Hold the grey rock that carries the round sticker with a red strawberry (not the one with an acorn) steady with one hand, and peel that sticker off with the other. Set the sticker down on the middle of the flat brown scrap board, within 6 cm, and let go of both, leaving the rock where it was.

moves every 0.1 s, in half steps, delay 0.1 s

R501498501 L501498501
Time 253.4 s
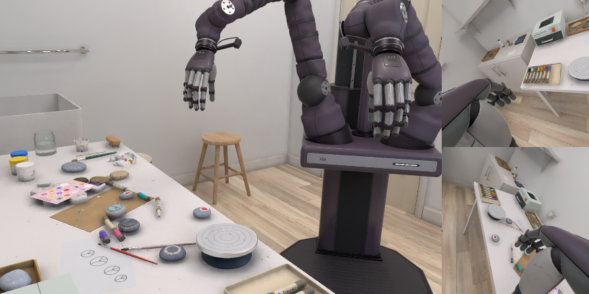C517 R491552540500600500478500402114t515476637i521609641m504609641r487610636l472611618e564468616 L586550458500600500522500598114t515524637i521391641m504391641r487390636l472389618e630480567

Rm500498500
Ri498500500m500476498r500488501l500497502
Ri496500500m501443479r501451491l498472508
Ri495500500m502435452r502429464l501433494
Ri496500500m502457447r504442438l505426459
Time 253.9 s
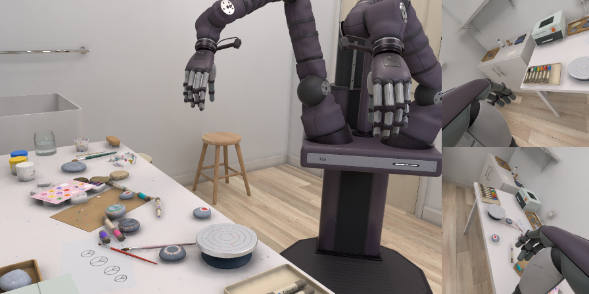C517 R491552540500600500478500402096t515476637i518609641m505564628r488574632l471591625e564468615 L586550458500600500522500598114t515524637i521391641m504391641r487390636l472389618e630480567

Rm502484465r502473452l506456439
hold
Rm500499495r501499492l501503483
Rr500501494l501501495
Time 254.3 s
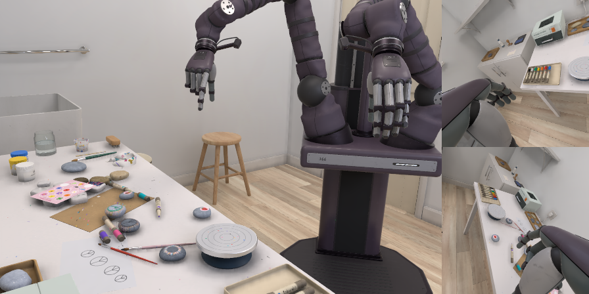C517 R491552540500600500478500402082t515475637i515609641m507535582r491531576l476531566e564468615 L586550458500600500522500598114t515524637i521391641m504391641r487390636l472389618e630480567

Lt508495502i500496499m500499500
Rl501500498 Lt538472503i502482494m500491500r500495499l500499500
Lt566435490i503471487m500467495r498482496l497494496
Lt560404465i505461476m500459490r497467489l494487491
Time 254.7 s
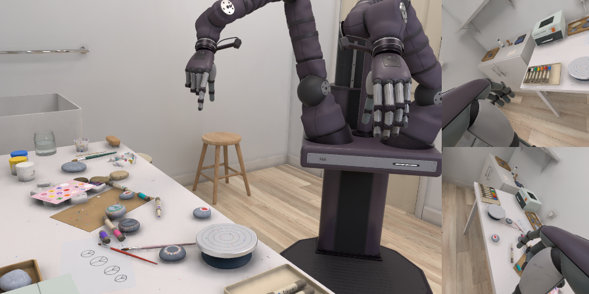C517 R491552540500600500478500402082t515475637i515609641m506535580r491532570l478531563e564468615 L586550458500600500522500598111t542508641i522378637m504384641r487387635l472389618e630480567

Lt515394447i503475483m500455478r496463483l489479483
Lt481423457i502487490m500474483r497473484l490479481
Li501492492m500489491r498487489l494490491
Lt485488494i501497496m500502501r499493493l498496496
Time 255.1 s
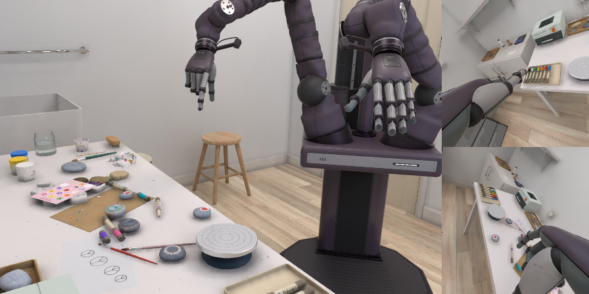C517 R491552540500600500478500402082t515475637i515609641m506535580r491532570l478531562e564468615 L586550458500600500522500598035t573390587i526346616m504333620r483345617l461369603e630480567

Lt495504507i502509508m500539523r500512509l499501501
Lt490512515i503518516m501606513r504573526l502534518
Lt482520518i502533523m502626459r508623490l512586508
Lt475520512i501526516m501584425r508605436l518597463
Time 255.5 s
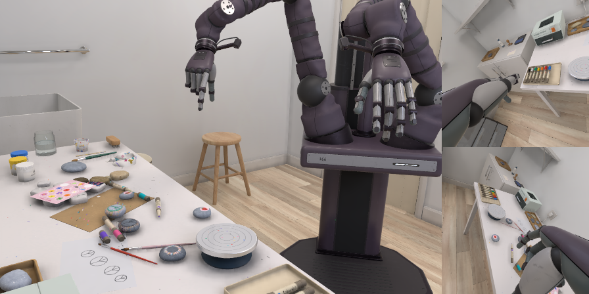C517 R491552540500600500478500402082t515475637i515609641m506535580r491532570l478531562e564468615 L586550458500600500522500598000t558393597i529357626m504416643r485393639l461391617e630480567

Lt480513506i501517509m501525439r505548424l514558437
Lt489504501i500508503l506514451
Lt498503500i500504502m500499494
Lt500503500l501499495
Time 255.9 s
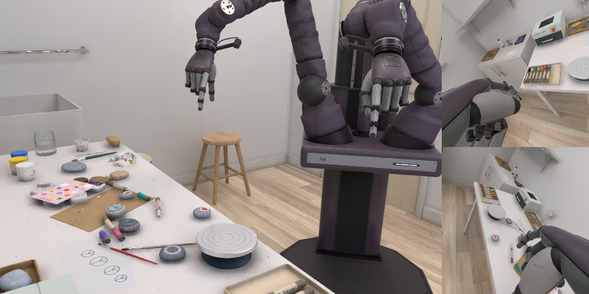C517 R491552540500600500478500402082t515475637i515609641m506535580r491532570l478531562e564468615 L586550458500600500522500598000t534408605i530381639m506469569r492471562l478470559e630480567

Le510494496
L504498501m500500499e525486488
Le541478481
Le548476476
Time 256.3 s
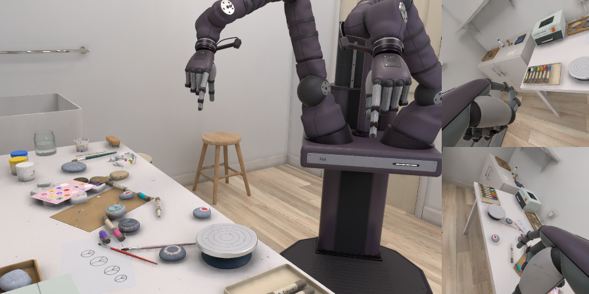C517 R491552540500600500478500402082t515475637i515609641m506535580r491532570l478531562e564468615 L586550458500600500522500598000t535412605i530382640m505468567r492471561l479469556e631479566

L501498501e548478474
Le549480472
Le549482469
Le549484469
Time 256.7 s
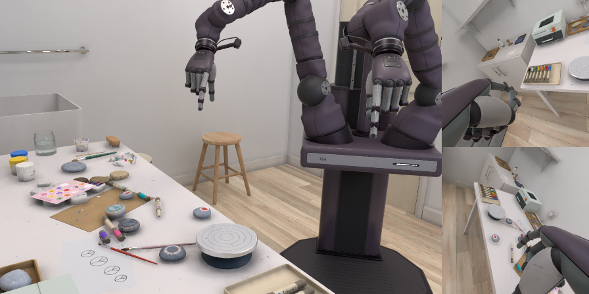C517 R491552540500600500478500402082t515475637i515609641m506535580r491532570l478531562e564468615 L586550458500600500522500598000t535412606i530382640m506468567r492471561l479469556e639475562

Le549488466
Le549490466
Le549492464
Le547494465
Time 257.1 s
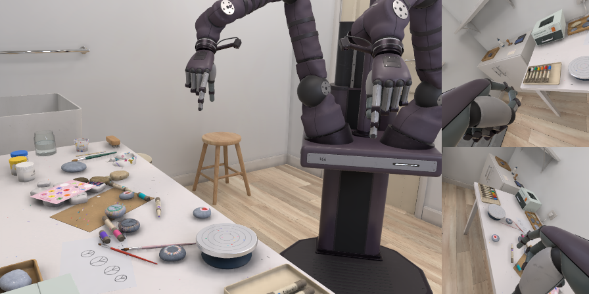C517 R491552540500600500478500402082t515475637i515609641m506535580r491532570l478531562e564468615 L586550458500600500522500598000t535412606i530382640m506468567r492471561l479469556e647473556

Le546496464
Le545500462
Le546502461
Le543504461
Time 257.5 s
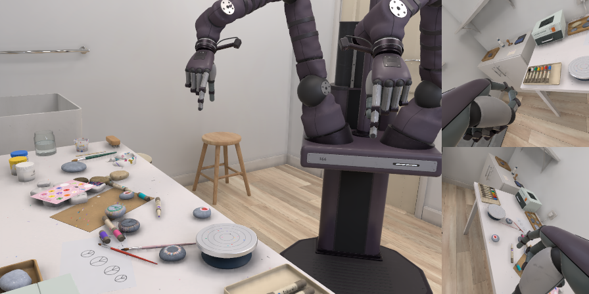C517 R491552540500600500478500402082t515475637i515609641m506535580r491532570l478531562e564468615 L586550458500600500522500598000t535412606i530382640m506468567r492471561l479469556e655472550

Le542506460
Le540508461
Le539510460
Le537512461
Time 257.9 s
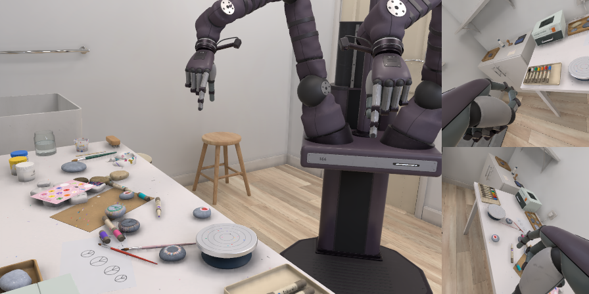C517 R491552540500600500478500402082t515475637i515609641m506535580r491532570l478531562e564468615 L586550458500600500522500598000t535412606i530382640m506468567r492471561l479469556e662473544

R503498500500498500500t500510502i500488500 L501500504e530512468
R503500497500496500500t500511502 L499504507499500501500e518508481
R503504491500490500500t500515502i500489500 L492512514497502503500
R502510483499482501500i500488500 L482522522494502503500
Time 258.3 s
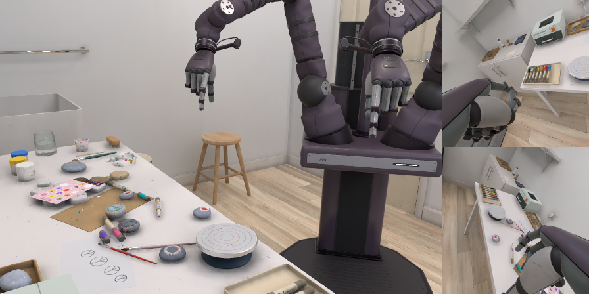C517 R491552539500600500479500402068t515484639i515598641m506535580r491532570l478531562e564468615 L586550459500600500522500598000t535412606i530382640m506468567r492471561l479469556e668475538

R501518473499472501500i500488500 L472534532493502504500
R501524465500464500500t500502498i500488495 L465544539490502504500
R499526458500458500500t500505498i500488487 L460554545489502506500
R500530453500456500500t500507496i500488483 L456560549487504507500
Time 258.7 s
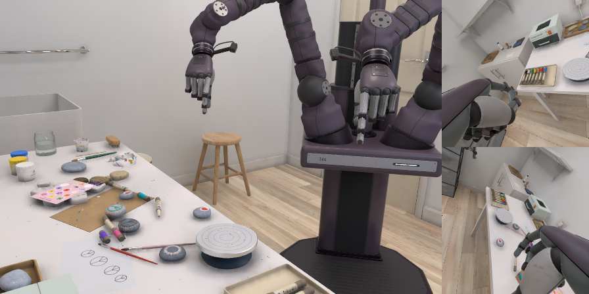C517 R491556534500600500496500400051t515493640i515582637m506535580r491532570l478531562e558469612 L580556463498600495523505597000t535412606i530382640m506468567r492471561l479469556e666475539

R500530450500454500500t500510491i500490488 L454562553487504507500
R500532450500454500500t499511485i500490495 L454562553487504507500
R500530450499452501500t500510485i501490499 L453562555487502507500
R500530450499452501500t500512491i501495500 L452564553487502507500
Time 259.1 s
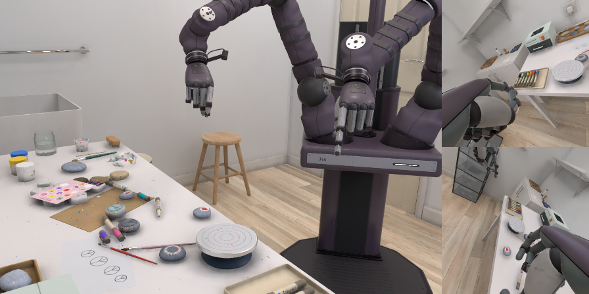C517 R490561526500600501522500403029t515507628i515567623m506535580r491532570l478531562e549471602 L572567471494599488525513596000t535412606i530382640m506468567r492471561l479469556e661475541

R499530452500452500500t500511496i500496500 L452564553487502507500
R499530452500452500500t500502499i500497499r500500499 L453564552486504506500
R499532452500454500500t500505498i501490496m500500497r500501497l500501498 L453562552485504507500
R499532452500454500500t500501500i500499500m501500500r501500500l500500501 L453562552486504509500e447530483
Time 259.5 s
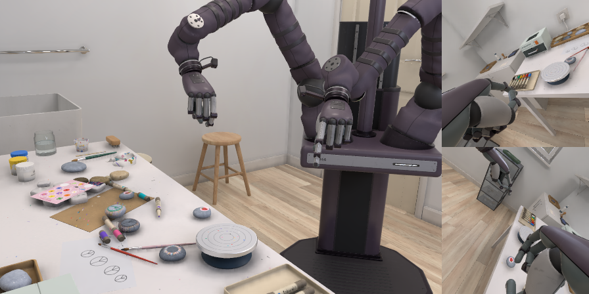C517 R490567518500600500549501413017t515517621i516562622m506535580r491532570l478531562e541476592 L563578479491598480526522594000t535412606i530382640m506468567r492471561l479469556e653477541

R499532452500454500500m500500501r500500501l500500501 L454562553486504509500e444534480
R500530450500452500500t500503501i499504502 L454564553487502507500e439538483
R500530450499452501500t501505499i501496498m500500499r500500499l500500499 L450562552487502507500e432542493
R500530450499452501500t501502500i500501500m500500501r500499500l500500499 L446556551489502506500
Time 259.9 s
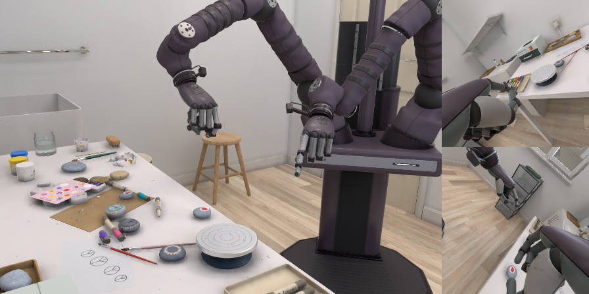C517 R490572509500600500571501430012t515521622i516561622m506535580r491532570l478532563e533482581 L555589488486595472526530592000t535412606i530382640m506468567r492471561l479469556e643483538

R500532450500452503500m500500501l499500500 L443550548490504504500
R500532450501452501500t500499501m500500501r500500501l500500501 L437544548492502506500
R500532450501452501500 L433538547493502504500
R499530452500454500500 L427532544
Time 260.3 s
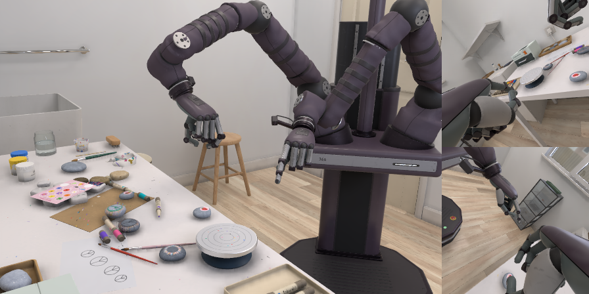C517 R489578500499600500588501452012t516522622i516562622m507535580r491532570l478532563e528491570 L544597495483593467526536589000t535412606i530382640m506468567r492471561l479469556e632490538

R500530453500454500500 L423526543496502501500
R500532453500454500500 L422524541
R503534453500452500500 L420522543496500501500
R506538456500452503500 L419522541497500503500
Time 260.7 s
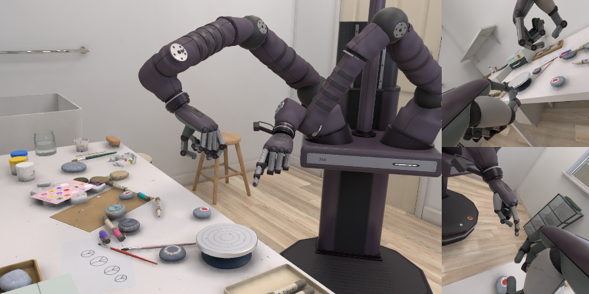C517 R489584492499600500598501478012t516522622i516562622m507535580r491532570l478532563e524503559 L531602502482592465527538588000t535412606i530382640m506468567r492471561l479469556e620498542

R511542460500452503500 L419522538497500503500
R513546466500454503500 L421520533
R516548469500454500500 L424518524
R518550473500454500500 L427514513499502501500
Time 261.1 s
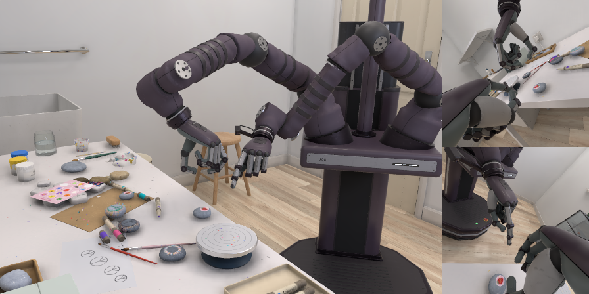C517 R490591485498600500600502506012t516522622i516562622m507535580r491532570l478532563e524515548 L517606508482592464526540588000t535412606i530382640m506468567r492471561l479469556e611507546

R518548476500458500500 L431512500
R517542480501464501500 L435510490
R514532483501472501500 L440508484499500501500
R510522490500480500500 L450506483
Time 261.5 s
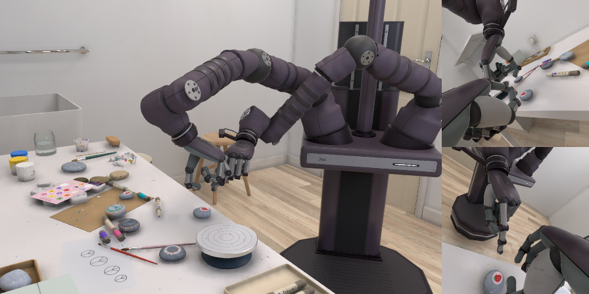C517 R493599481499600499596502529012t516522622i516562622m507535580r491532570l478532563e526525539 L505609507481591464527540588000t535412606i530382640m506468567r492471561l479469556e604516549

R506512494500488500500 L462504485
L474500489
L484498493
L494498497
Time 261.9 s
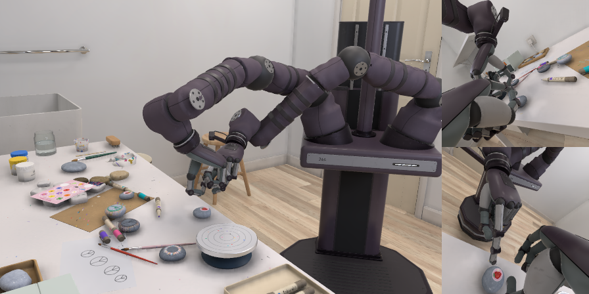C517 R493602480499600500593501536012t516522622i516562622m507535580r491532570l478532563e528530536 L498610505481591464527540588000t535412606i530382640m506468567r492471561l479469556e600524550

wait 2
L503498500
hold
R504496504 L503496500
R506494506 L504496501
hold
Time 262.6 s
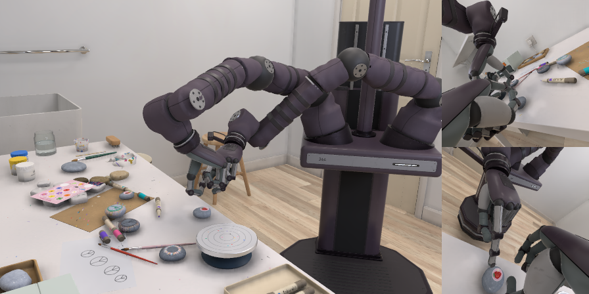C517 R493602480499600500593501536012t516522622i516562622m507535580r491532570l478532563e528530536 L497610504481591464527540588000t535412606i530382640m506468567r492471561l479469556e600525550

L504496501
hold
hold
R501504501 L501506496
R500512503 L501514490
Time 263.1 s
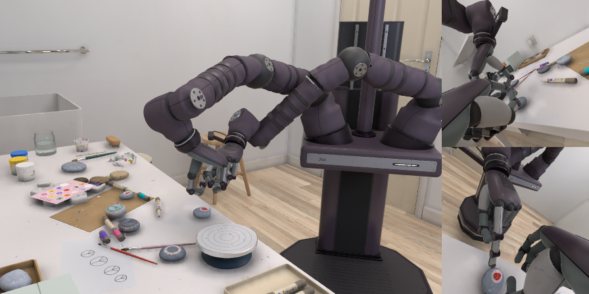C517 R494601480499600500593501536012t516522622i516562622m507535580r491532570l478532563e527529536 L498610504481591464527540588000t535412606i530382640m506468567r492471561l479469556e600525550

R497526506 L502528483
R496534507499498501500 L502534480499500501500
R497536509 L503532486
R497532509 L501526493
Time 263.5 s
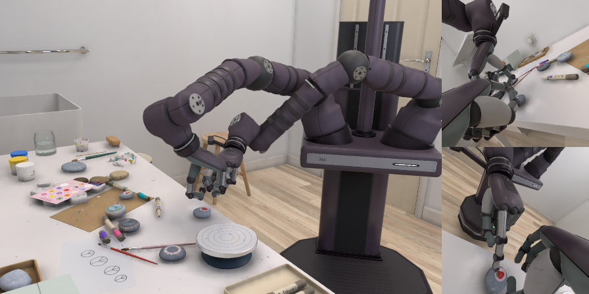C517 R493605480498600499593502536012t516522622i516562622m507535580r491532570l478532563e527531536 L498613502481591464527541587000t535412606i530382640m506468567r492471561l479469556e599528549

R499526507 L501516499
R499522504 L503510500
R500516503 L503504500
R500510503
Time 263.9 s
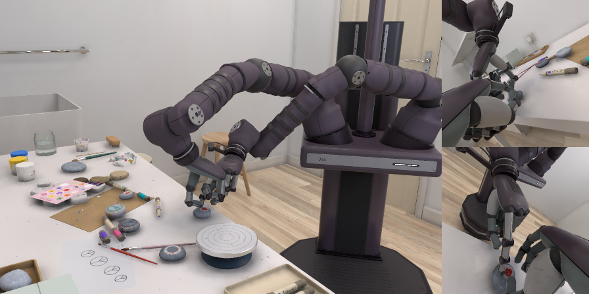C517 R492610481498600499593502537012t516522622i516562622m507535580r491532570l478532563e526532536 L498617501480591463526541587000t535412606i530382640m506468567r492471561l479469556e599531549

hold
Li499502500
R503500503
hold
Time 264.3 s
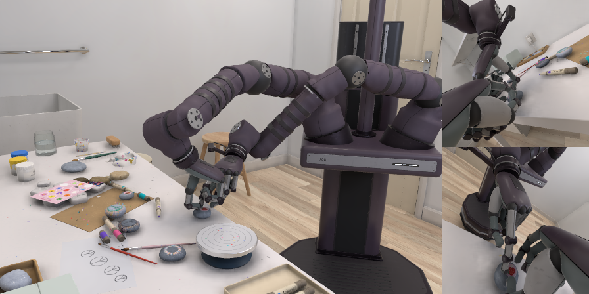C517 R492612481498600499593502537012t516522622i516562622m507535580r491532570l478532563e526533536 L498617501480591463526542587000t535412606i530381640m506468567r492471561l479469556e598531549

hold
Li499503502
hold
R501502501 Li499504502
R501506501
R501508501
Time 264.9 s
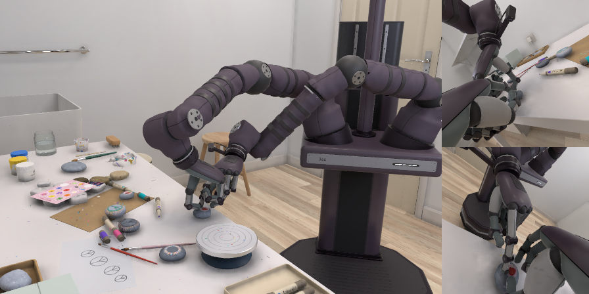C517 R492612481498600499593502537012t516522622i516562622m507535580r491532570l478532563e526533536 L498617501480591463526542587000t535412606i530382640m506468567r492471561l479469556e598531549

R503508503
R503506503
Li499504501
R503504503501500499500
hold
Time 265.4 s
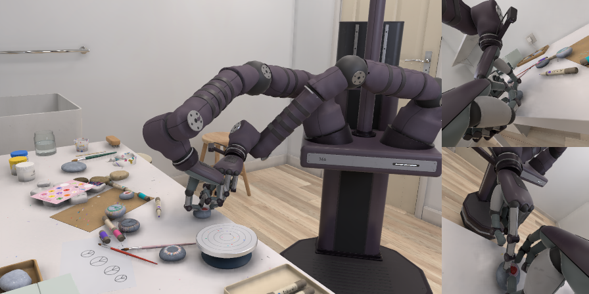C517 R492613481498600499593503537011t516522621i516562622m507535580r491532570l478532563e526534536 L498617501480591463526542587000t535412606i530382640m506468567r492471561l479469556e598531549

hold
Rt500499502
hold
Rt501504501i501495500 Li499504502
Ri500495500
Ri499500500
R504504501i500501500
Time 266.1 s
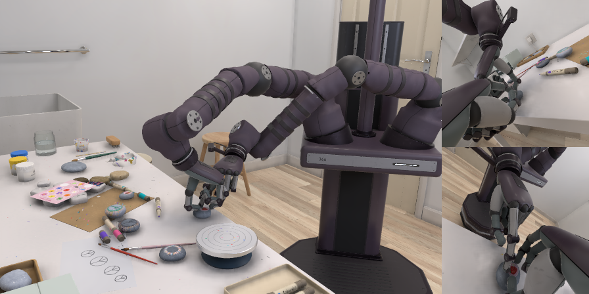C517 R492613481498600499593502537010t516523621i516561623m507535580r491532570l478532563e526535536 L498617501480591463526542587000t535412606i530382640m506468567r492471561l479469556e598531549

hold
R504502501t501502501
Rt500498501i500498500r500500499l500500499
Rt500501500i500496498m500500497r500501497l500500497
Rm500500496r500500496
R503504503t500502500i501496499m500500496r500500496l500500497
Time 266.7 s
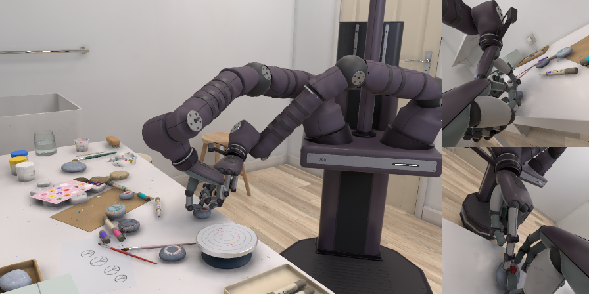C517 R492613481498600499593502537007t516525621i516560622m507535579r491532569l478532562e526535536 L498617501480591462526542587000t535412606i530382640m506468567r492471561l479469556e598531549

Rm500500496r500500496l500501497 Li499504501
R503502503m500500496r500501496l500501497
Ri500498500m500500496r500501497l500501497
Rm500500496r500501497l500501497
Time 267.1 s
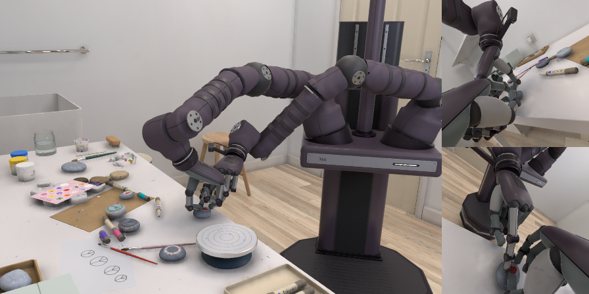C517 R492613481498600499593502537006t516526621i517559622m507535573r491533564l478533558e526535536 L498617501480591463526542587000t535412606i529383640m506468567r492471561l479469556e598531549

R503504503
Rm500501497r500501498l499501498
hold
R503502503
hold
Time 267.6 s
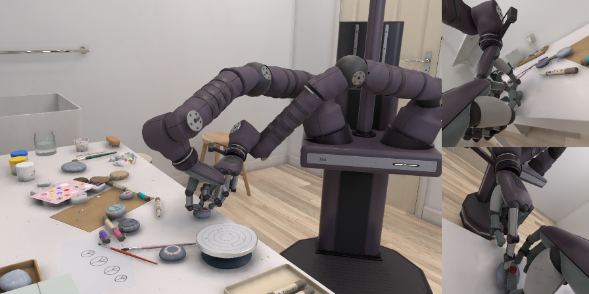C517 R492613481498600499593502537007t516526621i516559622m507536568r491535560l477534554e526535536 L498617501480591463526542587000t535412606i529382640m506468567r492471561l479469556e598531549

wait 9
Rt500503500m500501500r500501500
R503500503
Rm500500501 Li499504502
Rt500504499i500497500m500500501
hold
hold
hold
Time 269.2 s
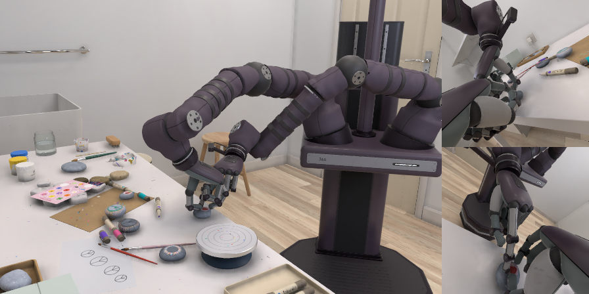C517 R492613481499600499593502537007t516526621i516559622m507537569r491535560l477534554e526535536 L498617501480591463526542587000t535412606i529382641m506468567r492471561l479469556e598531549

Rt501505499m500500498r500500499l500501499
hold
Rm500501498r500501498l500501499
Li499504501
hold
R503500503
hold
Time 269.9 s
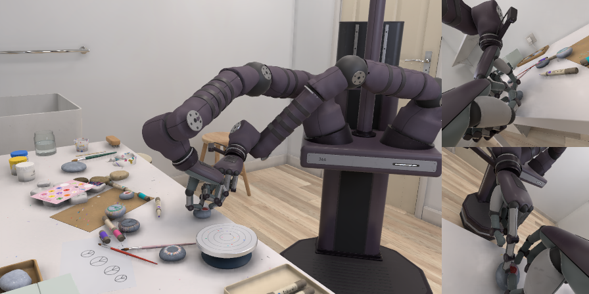C517 R492613481499600499593502537007t516526621i516559623m507538566r491536558l477535553e526535536 L498617501480591462526542587000t535412606i529383640m506468567r492471561l479469556e598531549

R503498503
hold
Rt500503499
R501496501m500499501r500499501l500500501
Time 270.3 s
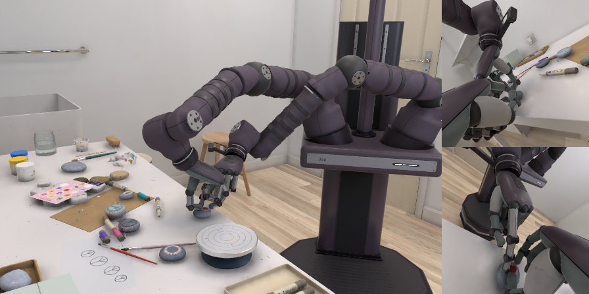C517 R492613482499600499593502537006t516527621i516559623m507538566r491536558l477535553e526534536 L498617501480591463526542587000t535412606i529383640m506468567r492471561l479469556e598531549

hold
R503496500t500502499i500498499m500499502r500499502l500499501
R503494500t500501500m500500502r500499502l500499501
R506494500m500500503r500499503l501499502
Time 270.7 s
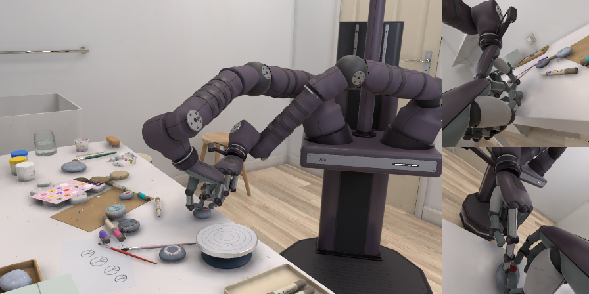C517 R492613482499600499593502537005t516527621i516559623m507536568r491535559l477535554e526534536 L498617501480591463526542587000t535412606i529383640m506468567r492471561l479469556e598531549

R506494500i500498500 Li500503501
R506492500t500502499m500499502r500499502l500499502
R504490499
Rt500501500i501497499m500500501
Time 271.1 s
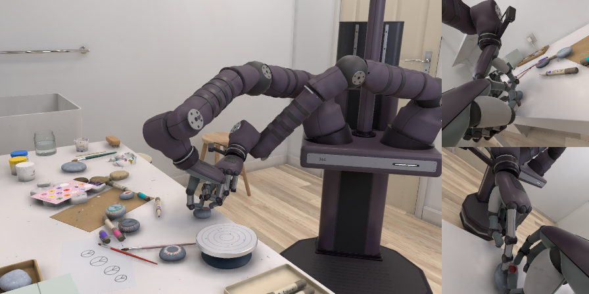C517 R492612481498600499593502537005t516527621i516559623m507536571r491534562l478534556e526534536 L498617500480591463526542587000t535412606i530382640m506468567r492471561l479469556e598531549

Rt500501500m500500501
Ri501497498
Ri500497498
hold
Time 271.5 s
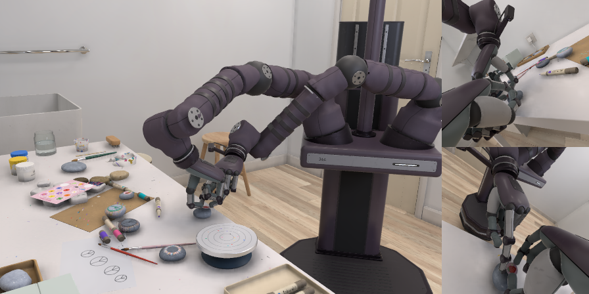C517 R492611481498600499593502537005t516527621i517558623m507536572r491534563l477533556e526534536 L498617500480591463526542587000t535412606i530382640m506468567r492471561l479469556e598531549

Li499503501
R503496503
R504492501500502500500
R506484500500506500500 L503498503i499504501
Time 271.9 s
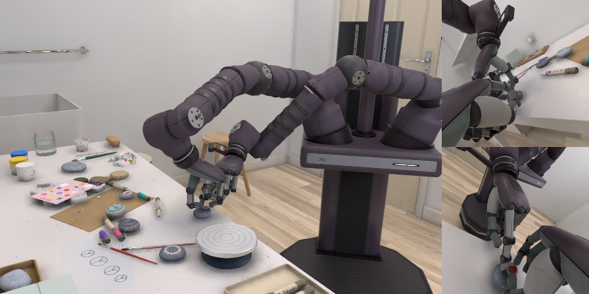C517 R492611481499600499593502537005t516526621i516558623m507536572r491534563l477533556e526534536 L498617500480591463526542587000t535412606i530382640m506468567r492471561l479469556e598531549

R506474497500510500500 L503494506
R504468496500516500500 L504486510
R499466499500522500500 L507478515i499503502
R489468503499528501500 L519470521i500501501
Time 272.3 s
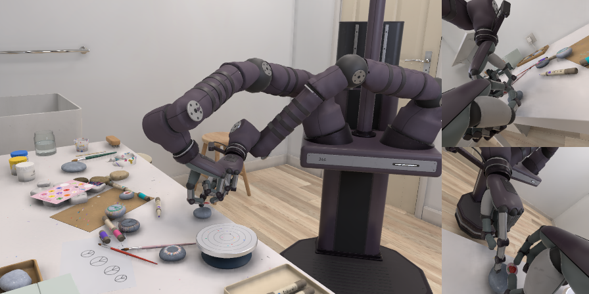C517 R493608480499600500595501531005t516526621i516558623m507536572r491534563l477533556e526532537 L498616501480591463526541587000t535412606i529385641m506468567r492471561l479469556e599530549

R476472508497536500500 L535466528i501498499
R465480513499542499500 L552464530i501497499
R456486516499546499500 L568466527501500499500
R452490518499546499500 L582466515504500496500
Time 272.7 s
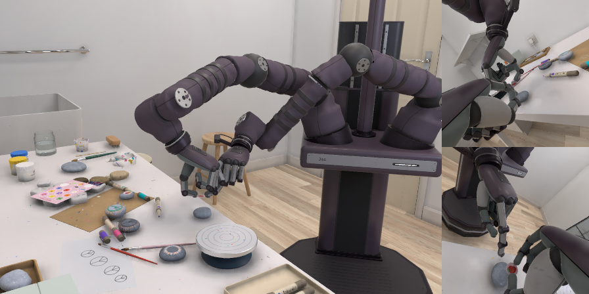C517 R488604481499600500599501510005t516526621i516558623m507536572r491534563l477533556e524529540 L503611506480591463526541587000t535412606i530383640m506468567r492471561l479469556e601522550

R451490517497548500500 L590468498508502494500
R451490517497548500500 L597468482510502493500
R449490518499548499500 L600470474511502494500
R449490518499548499500 L603468468513502493500
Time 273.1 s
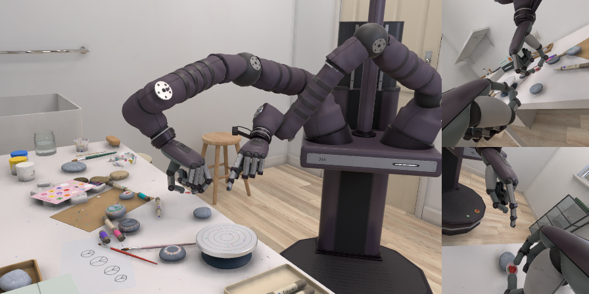C517 R480602484499600499598501482005t516526621i516558623m507536572r491534563l477533556e519529545 L518606506482593467528537588000t535412606i530383641m506468567r492471561l479469556e610508546

R449494518499548499500 L601470467513502493500
R449494515497548500500 L598470467511502491500
R447498515499548501500 L594472468511502491500
R445498514497548500500 L581474473510502493500
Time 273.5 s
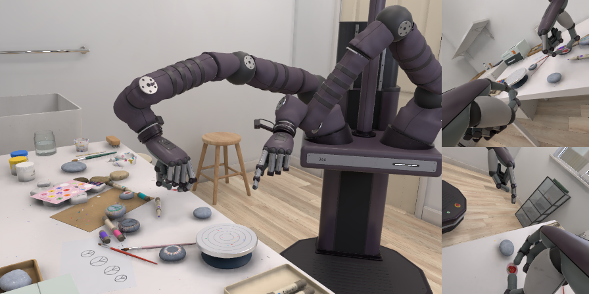C517 R471602486499600499589500455005t516526621i516558623m507536572r491534563l477533556e516528550 L535602501485595474531530590000t535412606i530383641m506468567r492471561l479469556e623496540

R446500512499548499500 L562480479
R446500512499548499500 L539488488506500497500
R446500512499548501500 L521494495
R445500511499548501500
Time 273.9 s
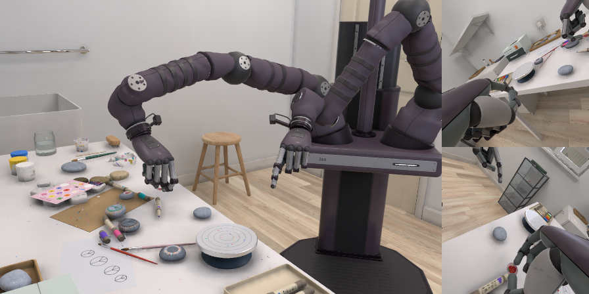C517 R461602488500600499573499432005t516526621i516558623m507536572r491534563l477533556e513528554 L545599497488597478532525591000t535412606i530383641m506468567r492471561l479469556e632490537

R446498512497548500500
R446498512497548500500
R445498514497548500500
R446500512499548501500
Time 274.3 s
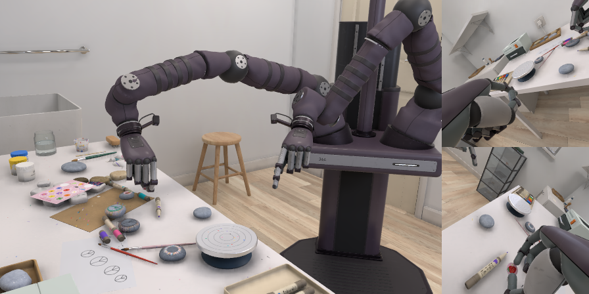C517 R451602490499600498551499414005t516526621i516558623m507536572r491534563l477533556e511528557 L546599497488597478532524591000t535412606i530383641m506468567r492471561l479469556e633490537

R448500511499548499500
R446500512500548500500
R445500514497548500500
R445502511497548500500
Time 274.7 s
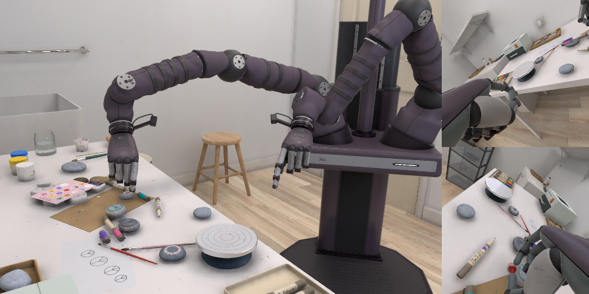C517 R442603491500600498526498403005t516526621i516558623m507536572r491534563l477533556e509527560 L546599497488597478532524591000t535412606i530383641m506468567r492471561l479469556e633490537

R445504511497548500500
R445510508499546501500
R442518508499546501500
R444528507500544500500
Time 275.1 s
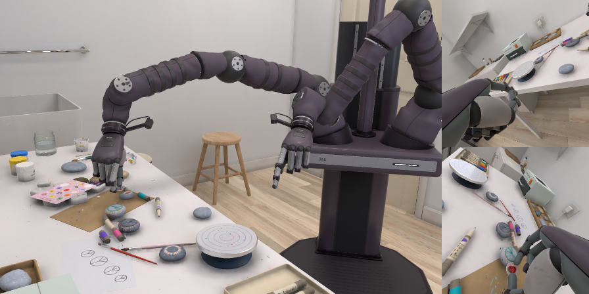C517 R432604493499600497498497400005t516526621i516558623m507536572r491534563l477533556e509528561 L546599497488597478532524591000t535412606i530383641m506468567r492471561l479469556e633490537

R444534504500542500500
R451536502500538500500
R459536502499532501500
R473532502499524501500
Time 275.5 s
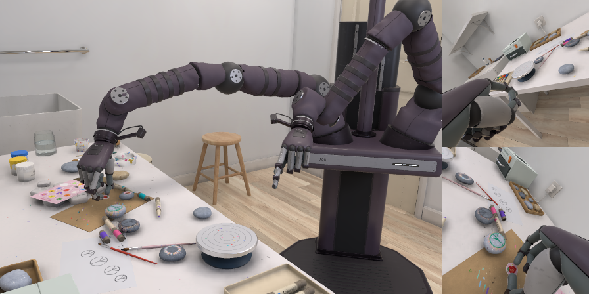C517 R423610493499600497474497403005t516526621i516558623m507536572r491534563l477533556e508536558 L545599497488597478532524591000t535412606i530383641m506468567r492471561l479469556e633490537

R486526503499516501500
R496518501
R500510503
R503506503500502503500
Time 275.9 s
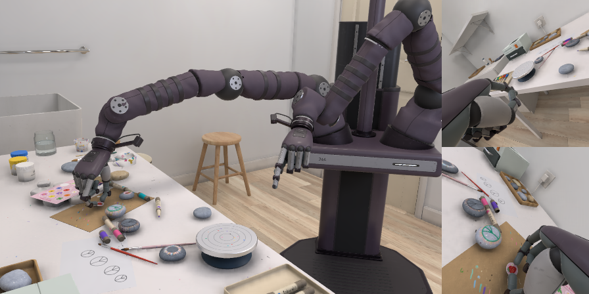C517 R420615493499600497465497406005t516526621i516558623m507536572r491534563l477533556e508541557 L546599497488597478532524591000t535412606i530383641m506468567r492471561l479469556e633490537

hold
hold
R503496500500500500500
hold
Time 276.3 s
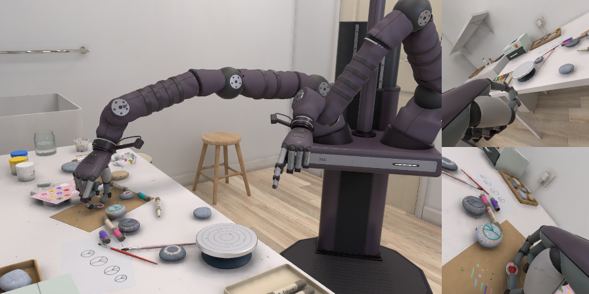C517 R420616493498600497465496407005t516526621i516558623m507536572r491534563l477533556e508540557 L546599497488597478532524591000t535412606i530383641m506468567r492471561l479469556e633490537

hold
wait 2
R503502503
R503504503499500499500
R503506503
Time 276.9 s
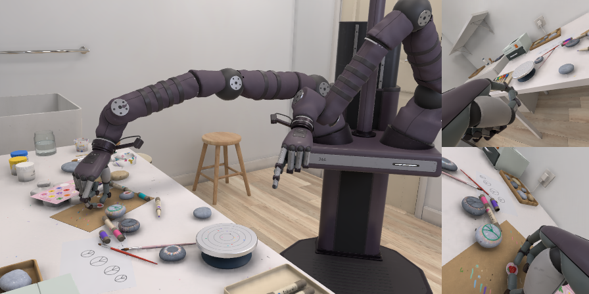C517 R419616493498600497465496407005t516526621i516558623m507536572r491534563l477533556e508541557 L546599497488597478532524591000t535412606i530383641m506468567r492471561l479469556e633490537

R504504501
R504502501500500500500
R503502503
R503502503
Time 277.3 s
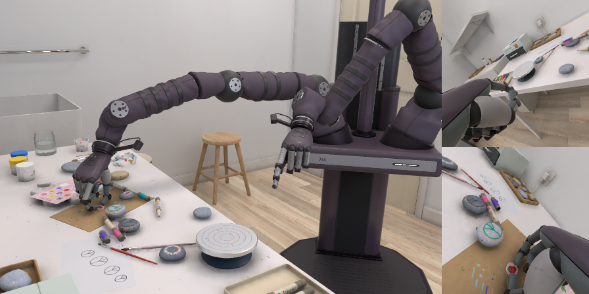C517 R420617493499600496465496407005t516526621i516558623m507536572r491534563l477533556e507543557 L546599497488597478532524591000t535412606i530383641m506468567r492471561l479469556e633490537

R503504503
R503504503
R503496503t500503500i500497499m500500499
Rr500501499l500501499
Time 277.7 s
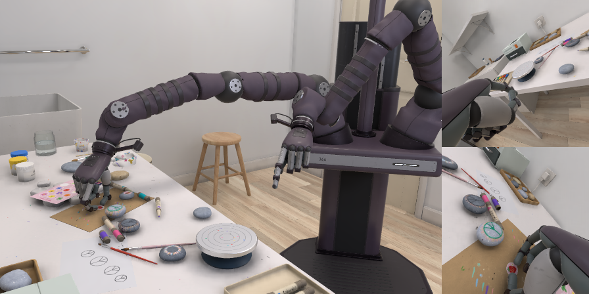C517 R420618493499600496465496407005t516527621i516558622m507536572r491534563l477533556e507543557 L546599497488597478532524591000t535412606i530383641m506468567r492471561l479469556e633490537

Rm500501498
Rr500501499
Ri501496498r500500499l500500499
hold
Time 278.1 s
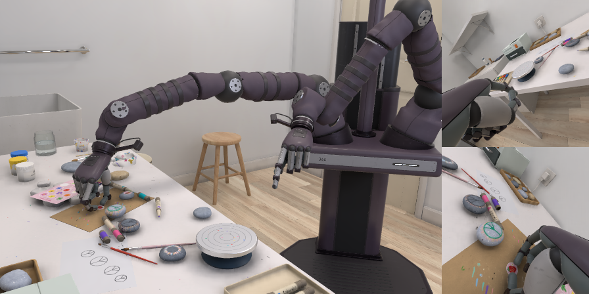C517 R420617493499600497465497407005t516527621i516558623m507537570r491535562l477534555e507543557 L546599497488597478532524591000t535412606i530383641m506468567r492471561l479469556e633490537

Rt500503499
R504498501t500501500i500498499m500499501r500500502l500499501
Rt500497500i500502499m500499506r500498506l501498505
Rt499493502i499505500m500499509r500498508l501498507
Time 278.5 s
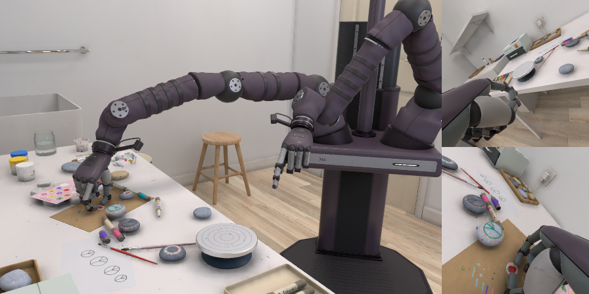C517 R420617493499600497465496407005t516527621i516558623m507536571r491534562l477533555e507543557 L546599497488597478532524591000t535412606i530383641m506468567r492471561l479469556e633490537

Ri499506500r500499506l500499506
Rt499494501m500500504r500500503
Rt500495499
Rt500496499
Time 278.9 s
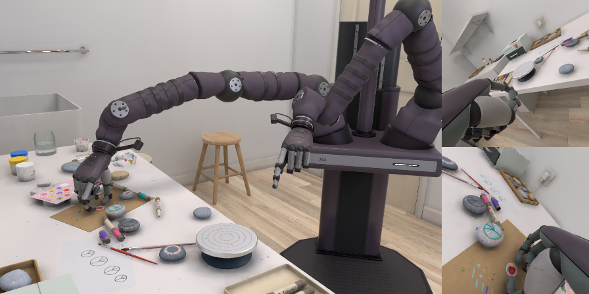C517 R420617493499600497465496407013t515521622i515564623m507535579r491533569l478532562e507542557 L546599497488597478532524591000t535412606i530383641m506468567r492471561l479469556e633490537

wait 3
Rt500499501
hold
Rt500500501
hold
hold
R501490501t498489502i499511503
R501480501t500481510i500515509
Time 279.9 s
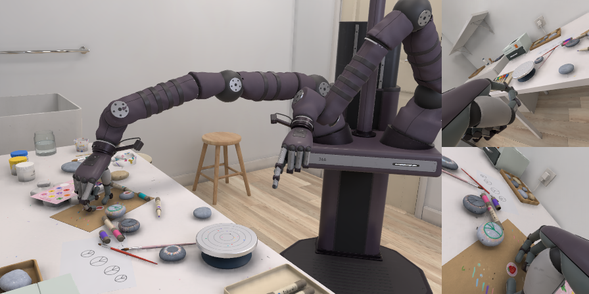C517 R420617493499600497465497407015t515519622i515564623m507535580r491533570l478532562e507542557 L546599497488597478532524591000t535412606i530383641m506468567r492471561l479469556e633490537

R504462504t500480509i500513508
R509444505t500485506
R517424511t498493502
R529404516t498504500
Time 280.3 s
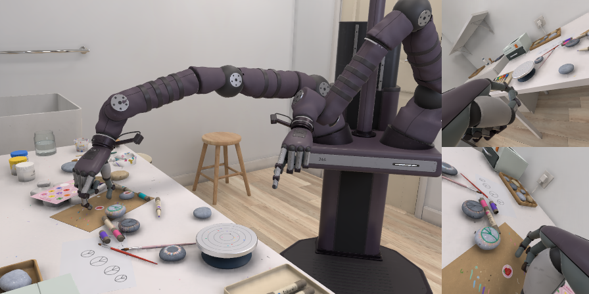C517 R420611494499600497465497407045t515497631i515579631m507535580r491533570l478532562e508539558 L545599497488597478532524591000t535412606i530383641m506468567r492471561l479469556e633490537

R549400533t500507499
R567406548t502506499
R585420565
R596434573
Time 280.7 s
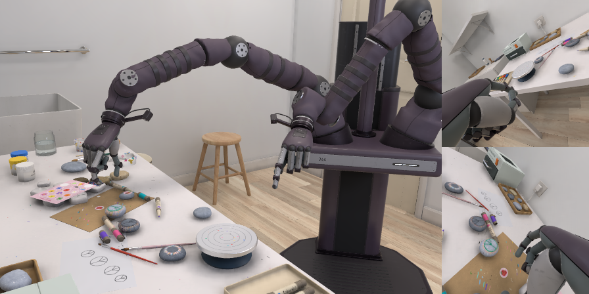C517 R428596499498600496465496407039t515504631i515579631m507535580r491533570l478532562e512517563 L546599497488597478532524591000t535412606i530383641m506468567r492471561l479469556e633490537

R598448577
R592456572
R573468557
R553478540
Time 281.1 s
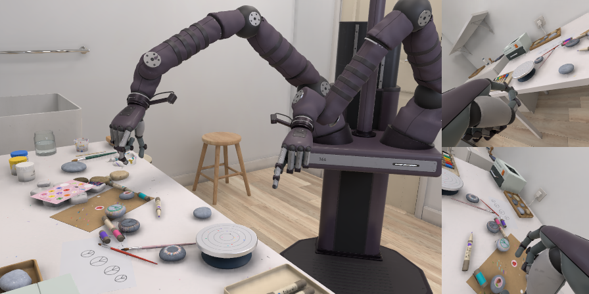C517 R443587511498600496464496407038t515504631i515579631m507535580r491533570l478532562e522495575 L546599497488597478532524591000t535412606i530383641m506468567r492471561l479469556e633490537

R530488521
hold
hold
hold
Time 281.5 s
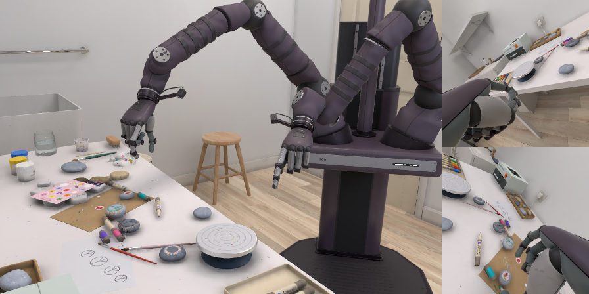C517 R448585515499600496464496407038t515504631i515579631m507535580r491533570l478532562e526489580 L546599497488597478532524591000t535412606i530383641m506468567r492471561l479469556e633490537

hold
hold
hold
hold
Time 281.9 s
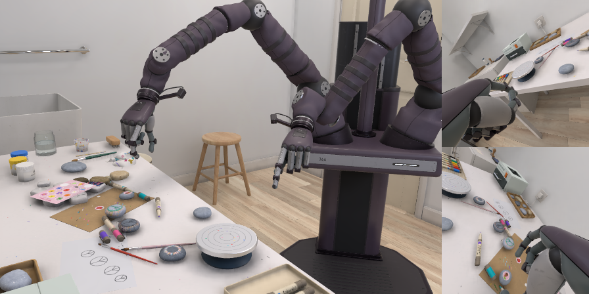C517 R448585515499600497465496407038t515504631i515579631m507535580r491533570l478532562e526489580 L546599497488597478532524591000t535412606i530383641m506468567r492471561l479469556e633490537

hold
hold
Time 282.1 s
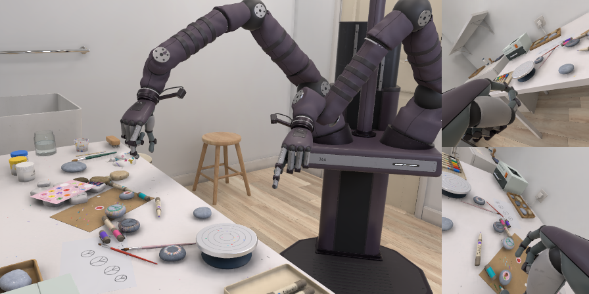C517 R448585515499600497465496407038t515504631i515579631m507535580r491533570l478532562e526489580 L546599497488597478532524591000t535412606i530383641m506468567r492471561l479469556e633490537

hold
hold
R503496503
done
